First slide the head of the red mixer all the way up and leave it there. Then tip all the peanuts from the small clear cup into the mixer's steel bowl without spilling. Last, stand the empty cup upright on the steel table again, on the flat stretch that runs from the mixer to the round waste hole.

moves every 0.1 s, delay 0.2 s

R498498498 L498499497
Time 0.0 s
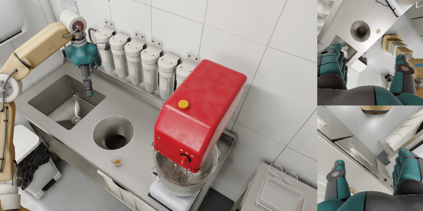C550 R519798287500600499481501598156t500404681i543593684m514593684r486593684l457593684e451759249 L422686446501600500519500402156t500597680i543407683m514407683r486407683l457407683e363650393

hold
L500501497500499498500
L504504498499497496500
L508506500498495494500
L513508500498493491500
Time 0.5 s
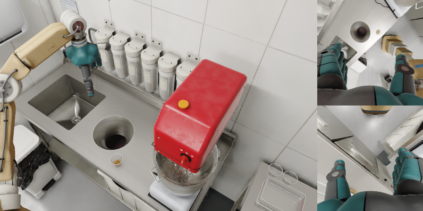C550 R519798287500600499481501598156t500404681i543593684m514593684r486593684l457593684e451759249 L423686446503600500520499402156t500597680i543407683m514407683r486407683l457407683e363650393

L518510500497491488500
L523511499495489485500
L527511498492487483500
L532509497490484481500
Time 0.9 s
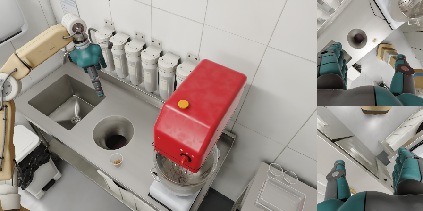C550 R519798287500600499481501598156t500404681i543593684m514593684r486593684l457593684e451759249 L431690447517598496530491405156t500597680i543407683m514407683r486407683l457407683e360652396

L535507496487481480500
L538504493483479479500
L540500492479478477500
L540495491475476477500
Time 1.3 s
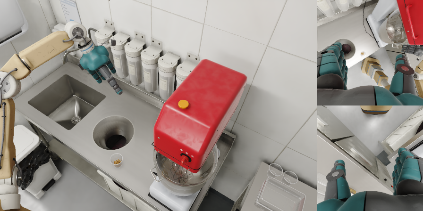C550 R519798287500600499481501598156t500404681i543593684m514593684r486593684l457593684e451759249 L447695446545589487547465419156t500597680i543407683m514407683r486407683l457407683e356656401

L539490492470475477500
L537485492466474478500
L534482494461474479500
L530480496457475480500
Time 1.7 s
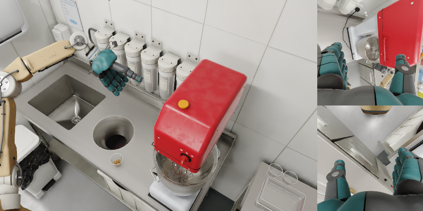C550 R519798287500600499481501598156t500404681i543593684m514593684r486593684l457593684e451759249 L466692444575562478552423462156t500597680i543407683m514407683r486407683l457407683e350664408

L524480500454476481500
L519481503451478483500
L514485505448480485500
L509491507447482487500
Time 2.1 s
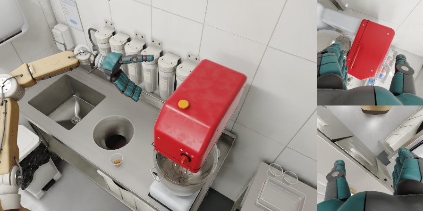C550 R519798287500600499481501598156t500404681i543593684m514593684r486593684l457593684e451759249 L481683445595524482529412536156t500597680i543407683m514407683r486407683l457407683e345675415

L505497507447483488500e495530513
L502504507447485490500e498534513
L499511505447487492500
L498517502449489493500
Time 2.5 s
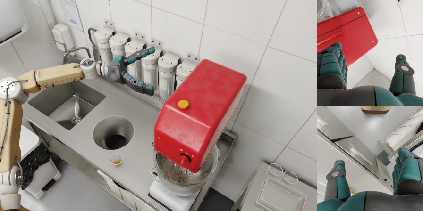C550 R519798287500600499481501598156t500404681i543593684m514593684r486593684l457593684e451759249 L488681451600498500499465594156t500597680i543407683m514407683r486407683l457407683e343684420

L497521498452490494500
L495525495455491496500
L494527491459492497500
L493528488463493498500
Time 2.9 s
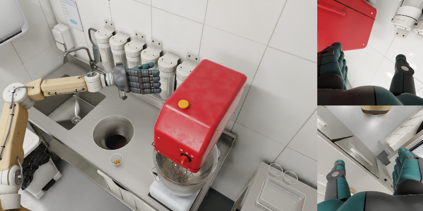C550 R519798287500600499481501598156t500404681i543593684m514593684r486593684l457593684e451759249 L491689454598497520483541590156t500597680i543407683m514407683r486407683l457407683e344697424

L493528486466494499500
L493525485471495500500
L493523484475496501500
L493520485479497501500
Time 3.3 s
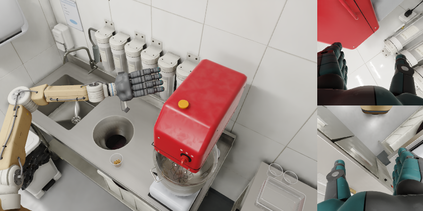C550 R519798287500600499481501598156t500404681i543593684m514593684r486593684l457593684e451759249 L492702450595508529477582553156t500597680i543407683m514407683r486407683l457407683e345705425

L493515486484497501500
L494510489488498501500
L495505492493499501500
L495501496497500500500
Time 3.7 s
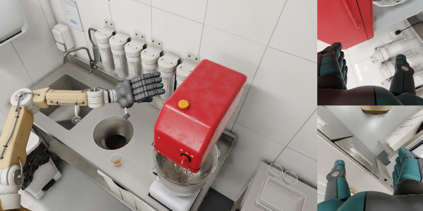C550 R519798287500600499481501598156t500404681i543593684m514593684r486593684l457593684e451759249 L491711444593518531474593525156t500597680i543407683m514407683r486407683l457407683e346708426

L494499498
hold
hold
hold
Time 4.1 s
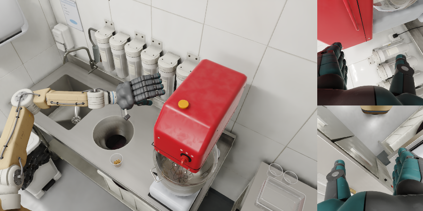C550 R519798287500600499481501598156t500404681i543593684m514593684r486593684l457593684e451759249 L491713444593520530473594520156t500597680i543407683m514407683r486407683l457407683e346709426

hold
L499497498497502500500t500497500i500503500m500503500r500503500l500503500
L504495497494504500500t500491500i500508500m500508500r500508500l500508500
L507492494491507499500t500491500i500503500m500503500r500503500l500503500
L508489491489510498500t500494502i500502501m500502501r500502501l500502501
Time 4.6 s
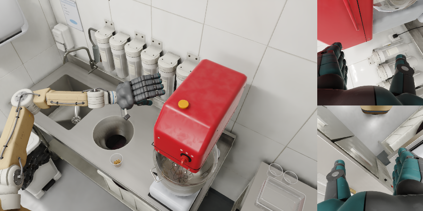C550 R519798287500600499481501598156t500404681i543593684m514593684r486593684l457593684e451759249 L492713443594521528473594519156t500596680i543408684m514408684r486408684l457408684e346710426

L506487491487512498500t500500499i500501500m500501500r500501500l500501500
L504486490486512498500t500497499i500504500m500504500r500504500l500504500
L502486490486512497500t500498498
L500487490486513496500t500497499i500504499m500504499r500504499l500504499
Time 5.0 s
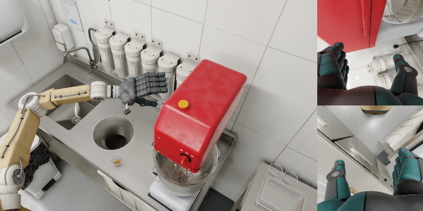C550 R519798287500600499481501598156t500404681i543593684m514593684r486593684l457593684e451759249 L496709441597523511476597507150t500588682i543412684m514412684r486412684l457412684e351716427

L496488490486513496500t500499500i500501500m500501500r500501500l500501500
L493488490486513497500t500490503i500503501m500503501r500503501l500503501
L490488489486513497500t500499500i500502500m500502500r500502500l500502500
L487489488487513496500t500495501i500502500m500502500r500502500l500502500
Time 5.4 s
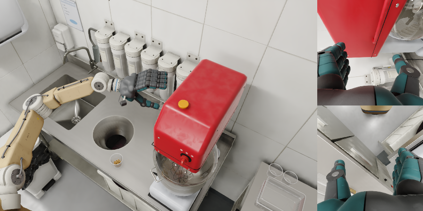C550 R519798287500600499481501598156t500404681i543593684m514593684r486593684l457593684e451759249 L497704436598518488480598490143t500585680i543417684m514417684r486417684l457417684e355719427

L488491487487512494500t500491502i500503501m500503501r500503501l500503501
L490493486487512494500t500503499i500500499m500500499r500500499l500500499
L495498484487512494500
L499501483489510494500t500506498i500499499m500499499r500499499l500499499
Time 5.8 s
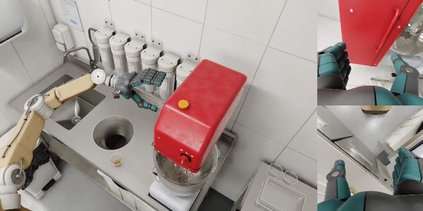C550 R519798287500600499481501598156t500404681i543593684m514593684r486593684l457593684e451759249 L494700432594508467483595474135t500580682i543419684m514419684r486419684l457419684e356720427

L500502485492507495500
L499500489495505496500
L498499493
hold
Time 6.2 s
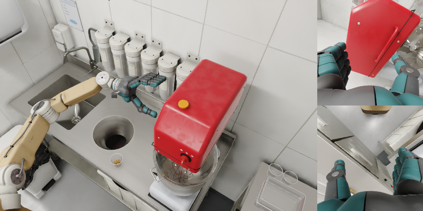C550 R520798287500600499481501598156t500404681i543593684m514593684r486593684l457593684e451759249 L494700426588494454486591461139t500583681i543419683m514419683r486419683l457419683e360728426

hold
hold
hold
L497498498
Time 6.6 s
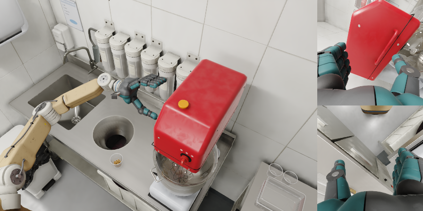C550 R519798287500600499481501598156t500404681i543593684m514593684r486593684l457593684e451759249 L494700425587491452487590460140t500584680i543419683m514419683r486419683l457419683e362730426

L501498495
L508498490500500500500
L515498484
L521497480500501500500
L520495481
L514492485
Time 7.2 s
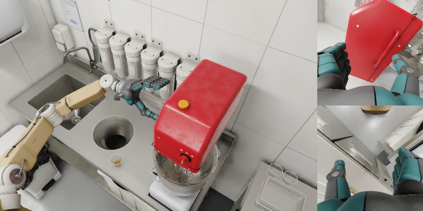C550 R519798287500600499481501598156t500404681i543593684m514593684r486593684l457593684e451759249 L498700422587492452486590459140t500584680i543419683m514419683r486419683l457419683e366733425

L506488491
R497498499 L500484496
L497479499
L497471499
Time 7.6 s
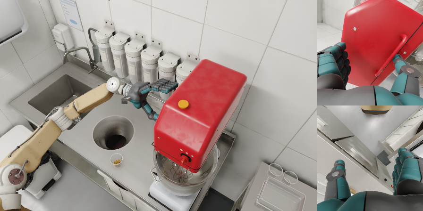C550 R520798287500600499481501598156t500404681i543593684m514593684r486593684l457593684e450759249 L506698416587492451486590459140t500584680i543419683m514419683r486419683l457419683e375736422

L496458498499500499500t500494502
L495447497t500487504
L494442496498500500500t500481507
L494441496t500477508
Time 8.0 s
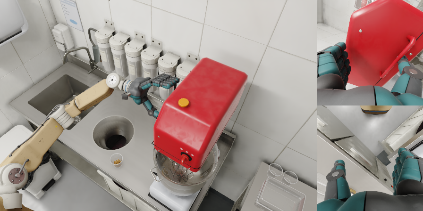C550 R520798288500600499481501598156t500404681i543593684m514593684r486593684l457593684e450760249 L507690416587492451486591461154t500599675i543419683m514419683r486419683l457419683e378732423

R497498497 L495443497t500474509
L495444497t500472509
L496444497t500471508
L497445498t500470508
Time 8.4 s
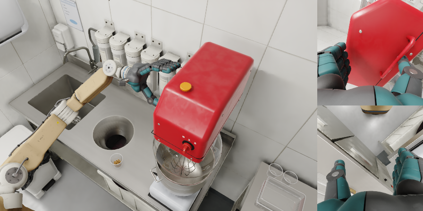C550 R520798287500600499481501598156t500404681i543593684m514593684r486593684l457593684e450760249 L506669416586492450487591461152t500597676i543419683m514419683r486419683l457419683e385722422

L497446498t500470507
L497447498t500471506
L497453498t500472506
L498461499
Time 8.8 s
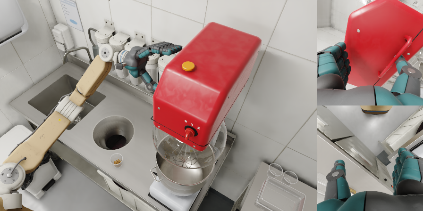C550 R519798287500600499481501598156t500404681i543593684m514593684r486593684l457593684e450760249 L506648416586492450486591461144t500589679i543419683m514419683r486419683l457419683e395710417

L498470499t500476505
L499477499
L499481500t500481503
L499483500t500483503
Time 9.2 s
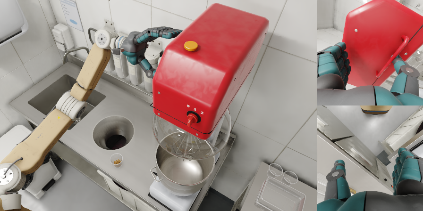C550 R519798287500600499481501598156t500404681i543593684m514593684r486593684l457593684e450760249 L505633415586492450485590460135t500580682i543419683m514419683r486419683l457419683e403698412

L498483499t500484503
Lt500481504
hold
hold
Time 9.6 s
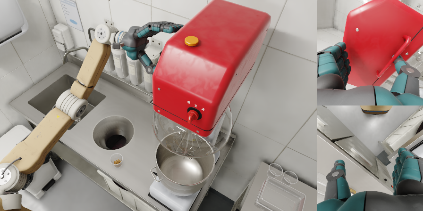C550 R520798287500600499481501598156t500404681i543593684m514593684r486593684l457593684e450759249 L506629416586493450484590460141t500585680i543419683m514419683r486419683l457419683e405693409

Lt500476505
L496495498
L495505499t500475505
L487512506498499500500t500493502i500506500m500506500r500506500l500506500
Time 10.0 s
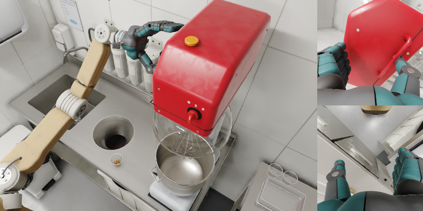C550 R520798287500600499481501598156t500404681i543593684m514593684r486593684l457593684e450760249 L506628416586493450485591460142t500587680i543419683m514419683r486419683l457419683e405693409

L472515517498498502500t500501500i500512500m500512500r500512500l500512500
L466518523499496506500t500507498i500512500m500512500r500512500l500512500
L472523519498492511500t500503499i500499500m500499500r500499500l500499500
L483526511497489514500t500493501i500500501m500500501r500500501l500500501
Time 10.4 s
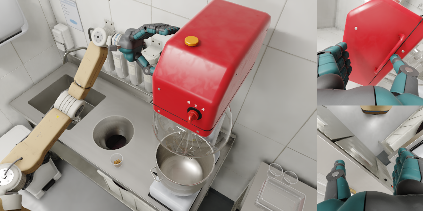C550 R520798287500600499481501598156t500404681i543593684m514593684r486593684l457593684e450760249 L500632419587491452486590458128t500578682i543424683m514424683r486424683l457424683e398699415

L489527504497488515500t500500499i500503500m500503500r500503500l500503500
L491527501497488515500t500495499i500504500m500504500r500504500l500504500
L491528501497488514500t500492499i500504500m500504500r500504500l500504500
L490529501497487513500t500490500i500504500m500504500r500504500l500504500
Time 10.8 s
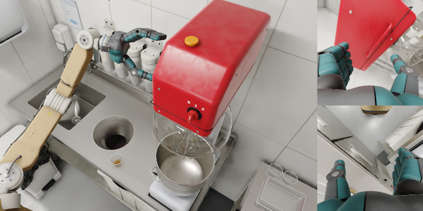C550 R519798287500600499481501598156t500404681i543593684m514593684r486593684l457593684e451759249 L492643426594506466477584451125t500579681i543428684m514428684r486428684l457428684e384703421

L491531501496486512500t500494501i500504500m500504500r500504500l500504500
L492533500496486512500t500499500i500501500m500501500r500501500l500501500
L494536498496486512500t500500499
L495538496496485511500t500492500i500503500m500503500r500503500l500503500
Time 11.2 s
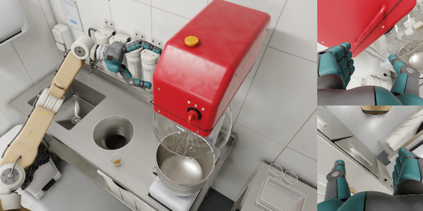C550 R519798287500600499481501598156t500404681i543593684m514593684r486593684l457593684e451759249 L489657427596524485472576441112t500572681i543433684m514433684r486433684l457433684e373704424

L495540495495484509500t500500499i500501500m500501500r500501500l500501500
L493542494495484508500t500498500i500501500m500501500r500501500l500501500
L491544494494484508500
L489545494493484507500
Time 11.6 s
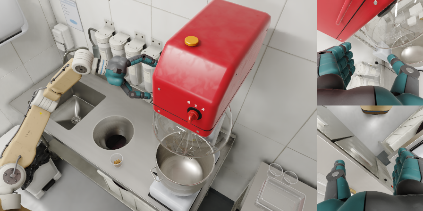C550 R520798287500600499481501598156t500404681i543593684m514593684r486593684l457593684e451759249 L488675427592539505476567429108t500568681i543435684m514435684r486435684l457435684e366706426

L489548492493483506500
L487550491493483505500
L486550491492484504500
L484550491492484503500
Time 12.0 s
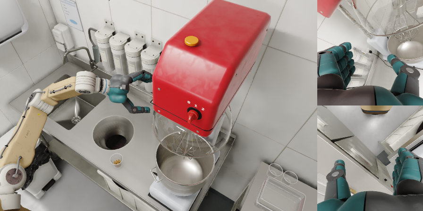C550 R519798287500600499481501598156t500404681i543593684m514593684r486593684l457593684e451759249 L485696425584549524489557419108t500569681i543435684m514435684r486435684l457435684e362710426

L482550491492485502500
L480550491492485502500
L479550492493486502500
L479549492493486501500
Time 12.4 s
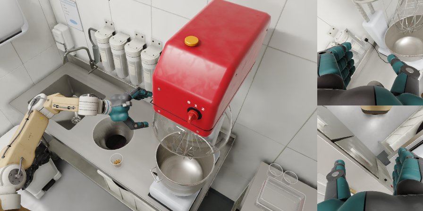C550 R519798287500600499481501598156t500404681i543593684m514593684r486593684l457593684e451759249 L479719422575555537509548412108t500569681i543435684m514435684r486435684l457435684e361719427

L479549493493486501500
L478549493493487501500
L477549493493487501500
L475548493493486500500
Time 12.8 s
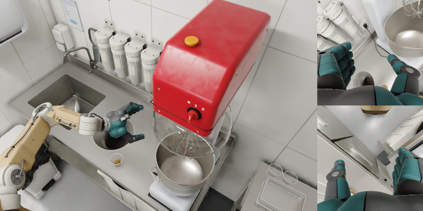C550 R519798287500600499481501598156t500404681i543593684m514593684r486593684l457593684e451759249 L470742419565560547528538412108t500569681i543435684m514435684r486435684l457435684e361735425

L475548493493486500500
L475548493493486501500
L474547492493486501500
L473546491493486500500
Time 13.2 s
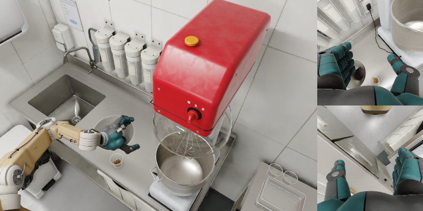C550 R519798287500600499481501598156t500404681i543593684m514593684r486593684l457593684e451759249 L460764417555565552546529416108t500569681i543435684m514435684r486435684l457435684e358756418

L472546490493486500500
L471545489493485500500
L470544489493484500500
L470544488493484499500
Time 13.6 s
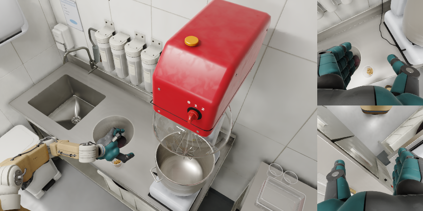C550 R519798287500600499481501598156t500404681i543593684m514593684r486593684l457593684e451759249 L449785413544571555563520425108t500569681i543435684m514435684r486435684l457435684e352778403

L470544488493484497500
L471541488493485496500
L473536489494485496500
L478528491495488496500
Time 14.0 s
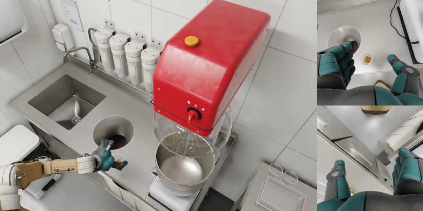C550 R519798287500600499481501598156t500404681i543593684m514593684r486593684l457593684e451759249 L436805409533576556580510440108t500569681i543435684m514435684r486435684l457435684e342794383

L485519494497492497500
L491510496498495498500
L496503498
hold
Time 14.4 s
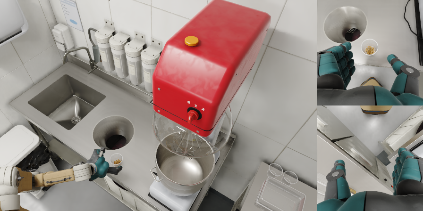C550 R519798287500600499481501598156t500404681i543593684m514593684r486593684l457593684e451759249 L427819405527579555589501455108t500569681i543435684m514435684r486435684l457435684e332799368

hold
hold
hold
L499498498
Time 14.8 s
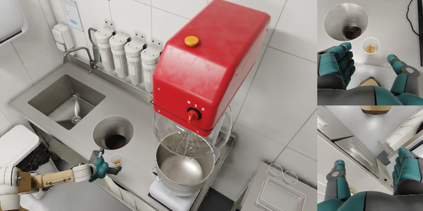C550 R519798287500600499481501598156t500404681i543593684m514593684r486593684l457593684e451759249 L426820405527579555590500457108t500569681i543435684m514435684r486435684l457435684e331799367

L498497497
L498496497
hold
hold
L500499500
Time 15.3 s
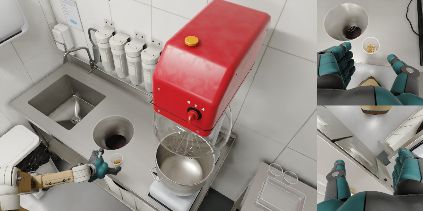C550 R519798287500600499481501598156t500404681i543593684m514593684r486593684l457593684e451759249 L426819404527579555590500457108t500569681i543435684m514435684r486435684l457435684e331799367

L502504503
L504510508
L507517513
L510522517t500498500i500502500m500502500r500502500l500502500
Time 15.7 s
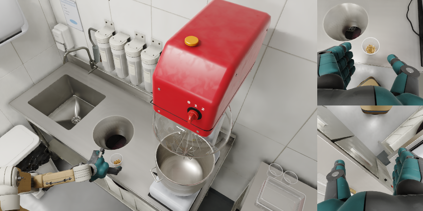C550 R519798287500600499481501598156t500404681i543593684m514593684r486593684l457593684e451759249 L427821406527579555590500457108t500569681i543435684m514435684r486435684l457435684e332799368

L509522517t500492500i500508500m500508500r500508500l500508500
L508519515t500499500i500500499m500500499r500500499l500500499
L506516512t500495500i500502500m500502500r500502500l500502500
L504514509i500504500m500504500r500504500l500504500
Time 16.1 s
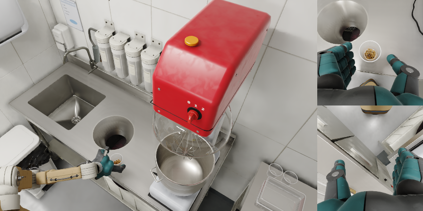C550 R519798287500600499481501598156t500404681i543593684m514593684r486593684l457593684e451759249 L431831413526579555590500457101t500566681i543439684m514439684r486439684l457439684e332798372

L503511507t500496500
L503509506t500496500i500505500m500505500r500505500l500505500
L502505504t500495500i500503500m500503500r500503500l500503500
hold
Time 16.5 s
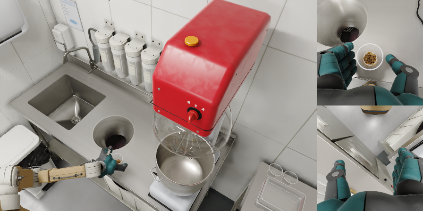C550 R519798287500600499481501598156t500404681i543593684m514593684r486593684l457593684e451759249 L433838418526579555590500457095t500563681i543442684m514442684r486442684l457442684e333797373

Lt500499500
Lt500498500i500501500m500501500r500501500l500501500
Lt500494500i500503500m500503500r500503500l500503500
Lt500495500i500505500m500505500r500505500l500505500
Lt500491500i500510500m500510500r500510500l500510500
Lt500488500i500512500m500512500r500512500l500512500
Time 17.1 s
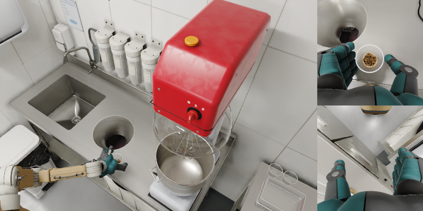C550 R519798287500600499481501598156t500404681i543593684m514593684r486593684l457593684e451759249 L434839419527579555590500457088t500559681i543445684m514445684r486445684l457445684e334797374

Lt500488500i500512500m500512500r500512500l500512500
Lt500488500i500510500m500510500r500510500l500510500
Lt500495500i500502500m500502500r500502500l500502500
Lt500492498i500503499m500502499r500502499l500502499
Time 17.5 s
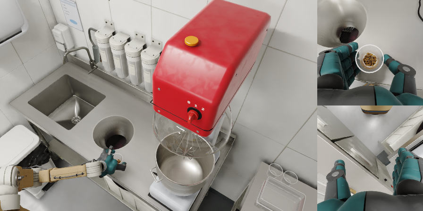C550 R519798287500600499481501598156t500404681i543593684m514593684r486593684l457593684e451759249 L434839419527579555590500457066t500548681i543457684m514457684r486457684l457457684e334797374

Lt500487497i500504499m500504499r500504499l500504499
L499496499
L499488499t500488498i500506499m500507499r500507499l500506499
L499478499
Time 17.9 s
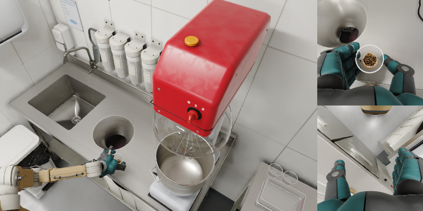C550 R519798287500600499481501598156t500404681i543593684m514593684r486593684l457593684e451759249 L434839419527579555590500457059t500544680i543459683m514459683r486459683l457459683e334797374

L499468499
L499463499
L500468499
L500478499
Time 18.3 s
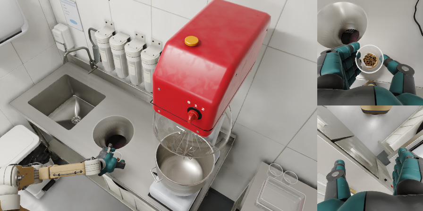C550 R519798287500600499481501598156t500404681i543593684m514593684r486593684l457593684e451759249 L434831419527579555590499457058t500544680i543460683m514460683r486460683l457460683e334795379

L499488499
L499495499
hold
hold
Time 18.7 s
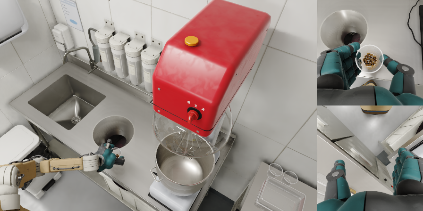C550 R519798287500600499481501598156t500404681i543593684m514593684r486593684l457593684e451759249 L434821419527579555590500457058t500544680i543460683m514460683r486460683l457460683e336791386

L504491499502503501500
L510483500503507502500
L517474500504511503500
L522467501505514503500
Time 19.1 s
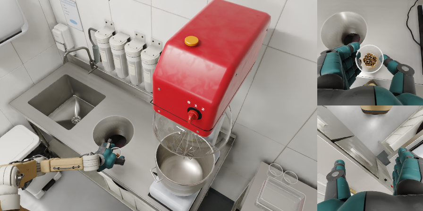C550 R519798287500600499481501598156t500404681i543593684m514593684r486593684l457593684e451759249 L435819419528578556589501454058t500544680i543460683m514460683r486460683l457460683e337791386

L524463501506516503500
L525461500507517504500
L526460500507517504500
L526460500507516504500
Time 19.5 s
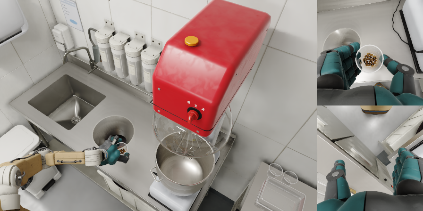C550 R520798287500600499481501598156t500404681i543593684m514593684r486593684l457593684e451759249 L445806420536576555576510436058t500544680i543460683m514460683r486460683l457460683e344786394

L525461501507516504500
L525461501507517504500
L525461501508517503500
L524462501509516503500
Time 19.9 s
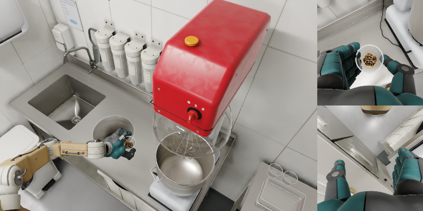C550 R519798287500600499481501598156t500404681i543593684m514593684r486593684l457593684e451759249 L457789420544573553557523421058t500544680i543460683m514460683r486460683l457460683e354777404

L523463501509515504500
L522464500510515504500
L522465500510515504500
L522467500511515504500
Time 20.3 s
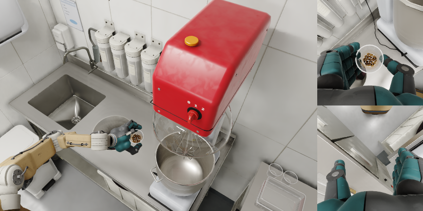C550 R519798287500600499481501598156t500404681i543593684m514593684r486593684l457593684e451759249 L468774421552569550535537414058t500544680i543460683m514460683r486460683l457460683e363768411

L522468499511515503500
L522469499511514503500
L522469498512514503500
L523471497512514503500
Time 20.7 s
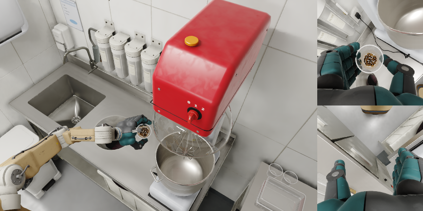C550 R519798287500600499481501598156t500404681i543593684m514593684r486593684l457593684e451759249 L479760422559565548512552415058t500544680i543460683m514460683r486460683l457460683e372762413

L525473496512514503500
L526474496512514503500
L527477496512513503500
L528478495513513502500
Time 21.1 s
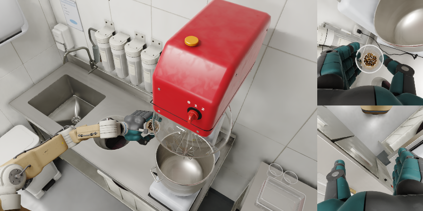C550 R519798287500600499481501598156t500404681i543593684m514593684r486593684l457593684e450759249 L490749421566560545491566426058t500544680i543460683m514460683r486460683l457460683e382759411

L529481494513514502500
L529483493513513502500
L529484492514512501500
L528485491515512501500
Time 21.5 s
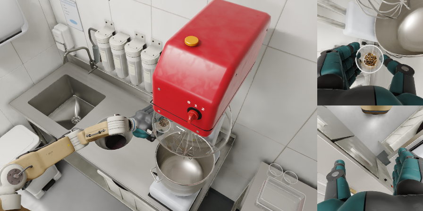C550 R519798287500600499481501598156t500404681i543593684m514593684r486593684l457593684e450759249 L504740420572555541473578443058t500544680i543460683m514460683r486460683l457460683e393758407

L519486490516508499500
L508486490517504496500
L501486490518501493500
L498487490518500493500
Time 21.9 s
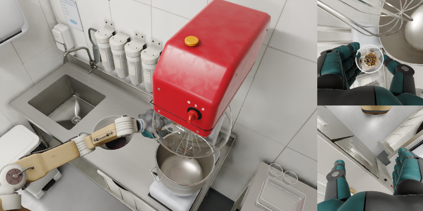C550 R520798287500600499481501598156t500404681i543593684m514593684r486593684l457593684e450759249 L515735416578546542466588467058t500544680i543460683m514460683r486460683l457460683e403759400

L498488490518500493500
L499487490518500493500
L498489490518500493500
L497489491518499493500
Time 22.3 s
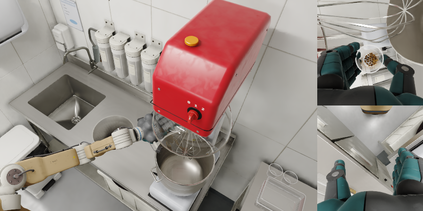C550 R519798287500600499481501598156t500404681i543593684m514593684r486593684l457593684e450759249 L515729413582526551475596492058t500544680i543460683m514460683r486460683l457460683e402768392

L496490492516499494500
L496492493513500494500
L497493495511501494500
L497494496510501494500
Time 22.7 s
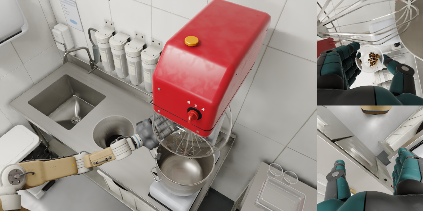C550 R519798287500600499481501598156t500404681i543593684m514593684r486593684l457593684e450759249 L514725410583505555483597517058t500544680i543460683m514460683r486460683l457460683e400778384

L497494495510501494500
L497494495509501494500
L497494495509501494500
L497495496509501493500
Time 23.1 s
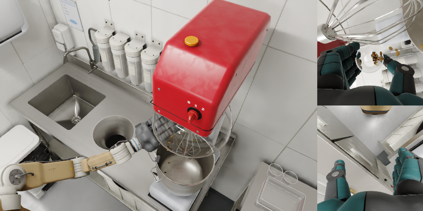C550 R519798287500600499481501598156t500404681i543593684m514593684r486593684l457593684e450759249 L514723408584489553492595531058t500544680i543460683m514460683r486460683l457460683e396783381

L497495496508501493500
L497495496508502493500
L497495496508502493500
L497496496508502493500
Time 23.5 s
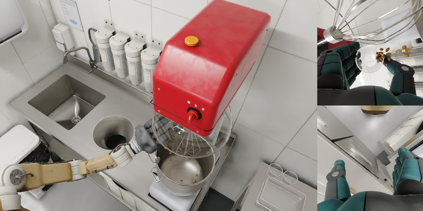C550 R519798287500600499481501598156t500404681i543593684m514593684r486593684l457593684e450759249 L513721407583474550502590543058t500544680i543460683m514460683r486460683l457460683e392786379

L498496496507502494500
L498497497505501496500
hold
L499497498
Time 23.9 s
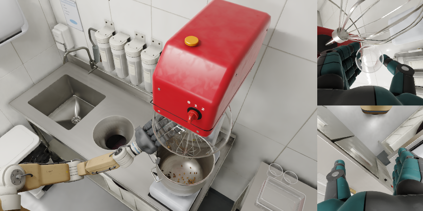C550 R519798287500600499481501598156t500404681i543593684m514593684r486593684l457593684e450759249 L512720406581462544512584552058t500544680i543460683m514460683r486460683l457460683e388789379

hold
hold
hold
hold
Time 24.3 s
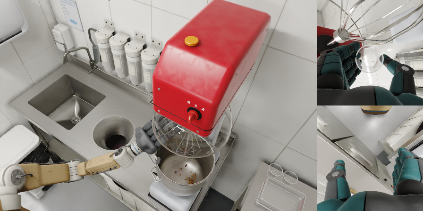C550 R519798287500600499481501598156t500404681i543593684m514593684r486593684l457593684e450759249 L513719406581460544512584553058t500544680i543460683m514460683r486460683l457460683e388789379

L498497498
L497497498
hold
hold
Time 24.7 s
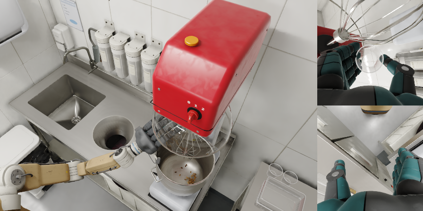C550 R519798287500600499481501598156t500404681i543593684m514593684r486593684l457593684e450759249 L512719406581460544512584553058t500544680i543460683m514460683r486460683l457460683e388789379

hold
L495500502497499500500
L489503507493498499500
L483507512489497499500
L478511515485496499500
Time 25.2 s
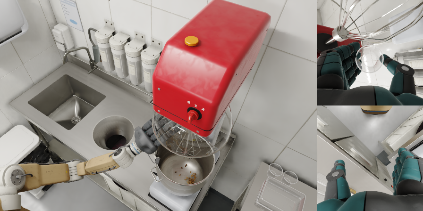C550 R520798287500600499481501598156t500404681i543593684m514593684r486593684l457593684e450759249 L511720407580462546512586550058t500544680i543460683m514460683r486460683l457460683e387789379

L476514517483496498500
L475517517482495498500
L474521517481494498500
L474523516482495498500
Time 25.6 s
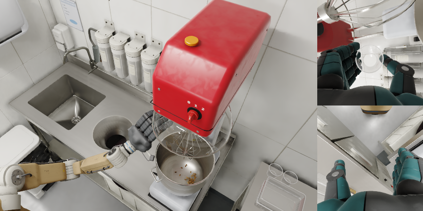C550 R519798287500600499481501598156t500404681i543593684m514593684r486593684l457593684e450759249 L502726415577472557512595530058t500544680i543460683m514460683r486460683l457460683e382790381

L475525515482495498500
L476527515481494498500
L478528513481494498500
L480530511482495498500
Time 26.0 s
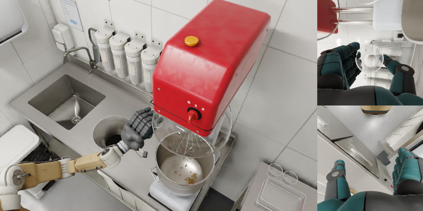C550 R519798287500600499481501598156t500404681i543593684m514593684r486593684l457593684e451759249 L491738422572488568513599503058t500544680i543460683m514460683r486460683l457460683e374791384

L482531509482495498500
L485531508482494497500
L487531507482494497500
L489532505482494497500
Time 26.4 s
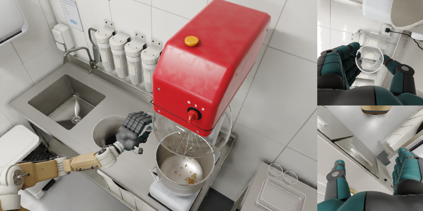C550 R519798287500600499481501598156t500404681i543593684m514593684r486593684l457593684e451759249 L483752428567506574517596477058t500544680i543460683m514460683r486460683l457460683e368791386

L491532504482494497500
L492532503482494497500
L493531502482494497500
L493531501482494497500
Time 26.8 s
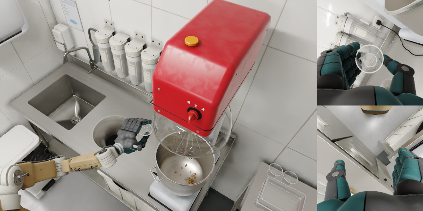C550 R519798287500600499481501598156t500404681i543593684m514593684r486593684l457593684e451759249 L479768430561523576525585454058t500544680i543460683m514460683r486460683l457460683e366792386

L493531501482494497500
L493531501482494496500
L494532501482494496500
L494532501482494497500
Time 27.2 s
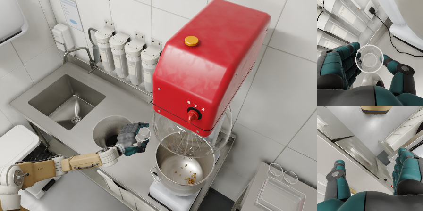C550 R519798287500600499481501598156t500404681i543593684m514593684r486593684l457593684e451759249 L476783431556541573535568435058t500544680i543460683m514460683r486460683l457460683e364791387

L494532501482495497500
L493532501482495497500
L493534501482494497500
L494534501482494497500
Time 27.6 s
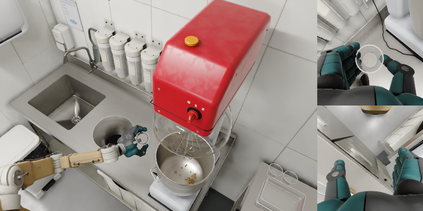C550 R519798287500600499481501598156t500404681i543593684m514593684r486593684l457593684e451759249 L474798432552557564545546423058t500544680i543460683m514460683r486460683l457460683e362789390

L495534501482494498500
L495533500483494497500
L495532500483494497500
L495531500483494497500
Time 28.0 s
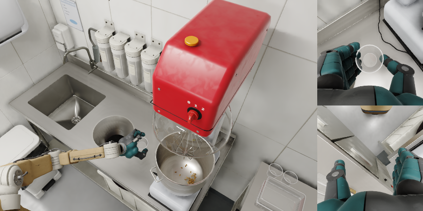C550 R519798287500600499481501598156t500404681i543593684m514593684r486593684l457593684e451759249 L472815433549570552554522419058t500544680i543460683m514460683r486460683l457460683e359787393

L496530499487495497500
L497530499492497498500
L498525498
L499518498
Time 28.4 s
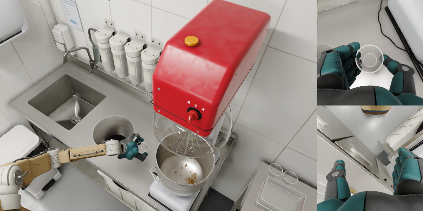C550 R519798287500600499481501598156t500404681i543593684m514593684r486593684l457593684e451759249 L471829433548578540562502421058t500544680i543460683m514460683r486460683l457460683e356786395

L499513498
L498510499
L499504499
hold
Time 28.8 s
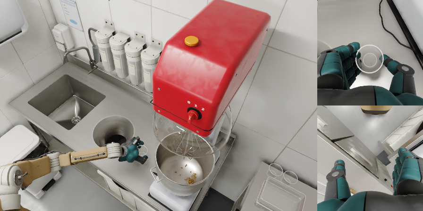C550 R519798287500600499481501598156t500404681i543593684m514593684r486593684l457593684e451759249 L471838433548579538562500421058t500544680i543460683m514460683r486460683l457460683e356789391

hold
Lt500491499i500504500m500505500r500504500l500504500
Lt500497500i500501500m500502500r500502500l500501500
Lt500501500i500499500m500499500r500499500l500499500
Lt500501500i500499500m500499500r500499500l500499500
Lt500502500i500498500m500498500r500498500l500498500
Lt500502500i500498500m500497500r500497500l500498500
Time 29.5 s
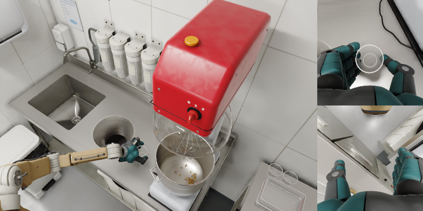C550 R519798287500600499481501598156t500404681i543593684m514593684r486593684l457593684e451759249 L471839433548579539562501421060t500545680i543459684m514459684r486459684l457459684e356789391

Lt500506500i500494500m500493500r500493500l500493500
Lt500513500i500489500m500487500r500489500l500487500
Li500489500m500488500r500489500l500484499
Lt500508500m500492500l500486499
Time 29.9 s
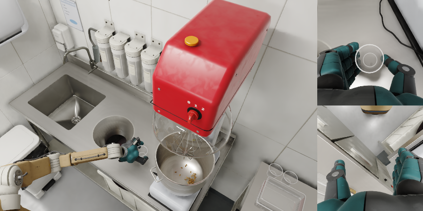C550 R519798287500600499481501598156t500404681i543593684m514593684r486593684l457593684e451759249 L471839433548579539562501421065t500547680i543456684m514456684r486456684l457456684e357789391

Li500497500m500497500r500497500l500493500
Ll500498500
L498497498t500503500i500499500m500499500r500499500l500498500
L495491496t500509500i500493500m500493500r500493500l500493500
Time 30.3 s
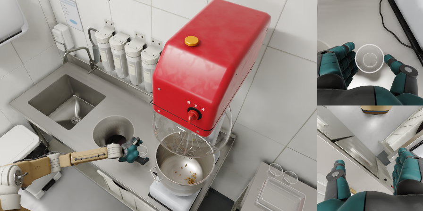C550 R519798287500600499481501598156t500404681i543593684m514593684r486593684l457593684e451759249 L471839433548579538562501421087t500557680i543444683m514444683r486444683l457444683e356789390

L491485493t500514500i500488500m500488500r500488500l500488500
L486477489t500515500i500486500m500486500r500486500l500486500
L482471485
L480465483
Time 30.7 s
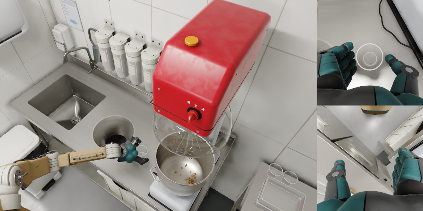C550 R519798287500600499481501598156t500404681i543593684m514593684r486593684l457593684e451759249 L469836432548579539562501421099t500563680i543438684m514438684r486438684l457438684e354789391

L479464483
L481467484
L484472487499500500500
L488479490
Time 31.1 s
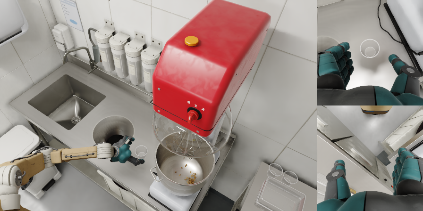C550 R519798287500600499481501598156t500404681i543593684m514593684r486593684l457593684e451759249 L460823425548578539562501421118t500573680i543429684m514429684r486429684l457429684e346785396

L492485493
L495492496
hold
hold
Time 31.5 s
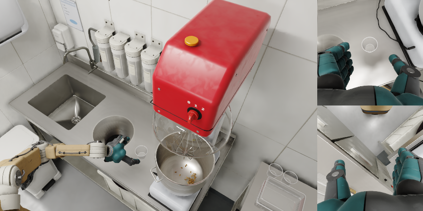C550 R519798287500600499481501598156t500404681i543593684m514593684r486593684l457593684e451759249 L455814421548579538562500422119t500574680i543429684m514429684r486429684l457429684e342779401

hold
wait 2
L500498499
L500498500
hold
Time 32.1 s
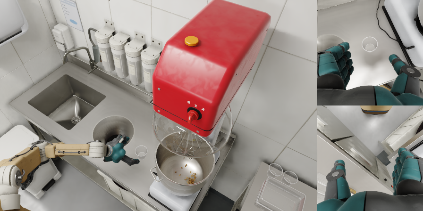C550 R519798287500600499481501598156t500404681i543593684m514593684r486593684l457593684e451759249 L455814421548579538562500421119t500574680i543429684m514429684r486429684l457429684e342779402

hold
hold
hold
hold
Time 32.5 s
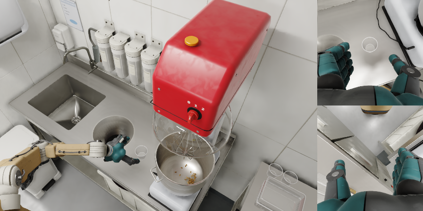C550 R519798287500600499481501598156t500404681i543593684m514593684r486593684l457593684e451759249 L455814421548579538562500421119t500574680i543429684m514429684r486429684l457429684e342779402

hold
hold
hold
hold
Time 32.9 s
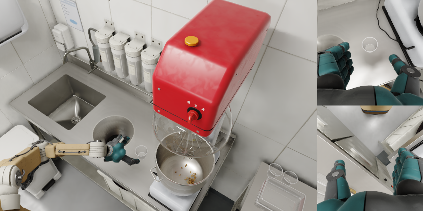C550 R519798287500600499481501598156t500404681i543593684m514593684r486593684l457593684e451759249 L455814421548579538562500421119t500574680i543429684m514429684r486429684l457429684e342779402

hold
hold
hold
hold
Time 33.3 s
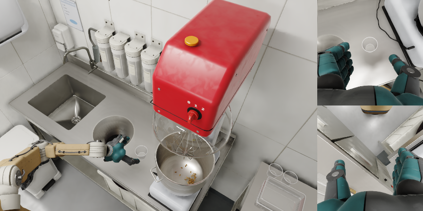C550 R519798287500600499481501598156t500404681i543593684m514593684r486593684l457593684e451759249 L455814421548579538562500421119t500574680i543429684m514429684r486429684l457429684e342779402

done
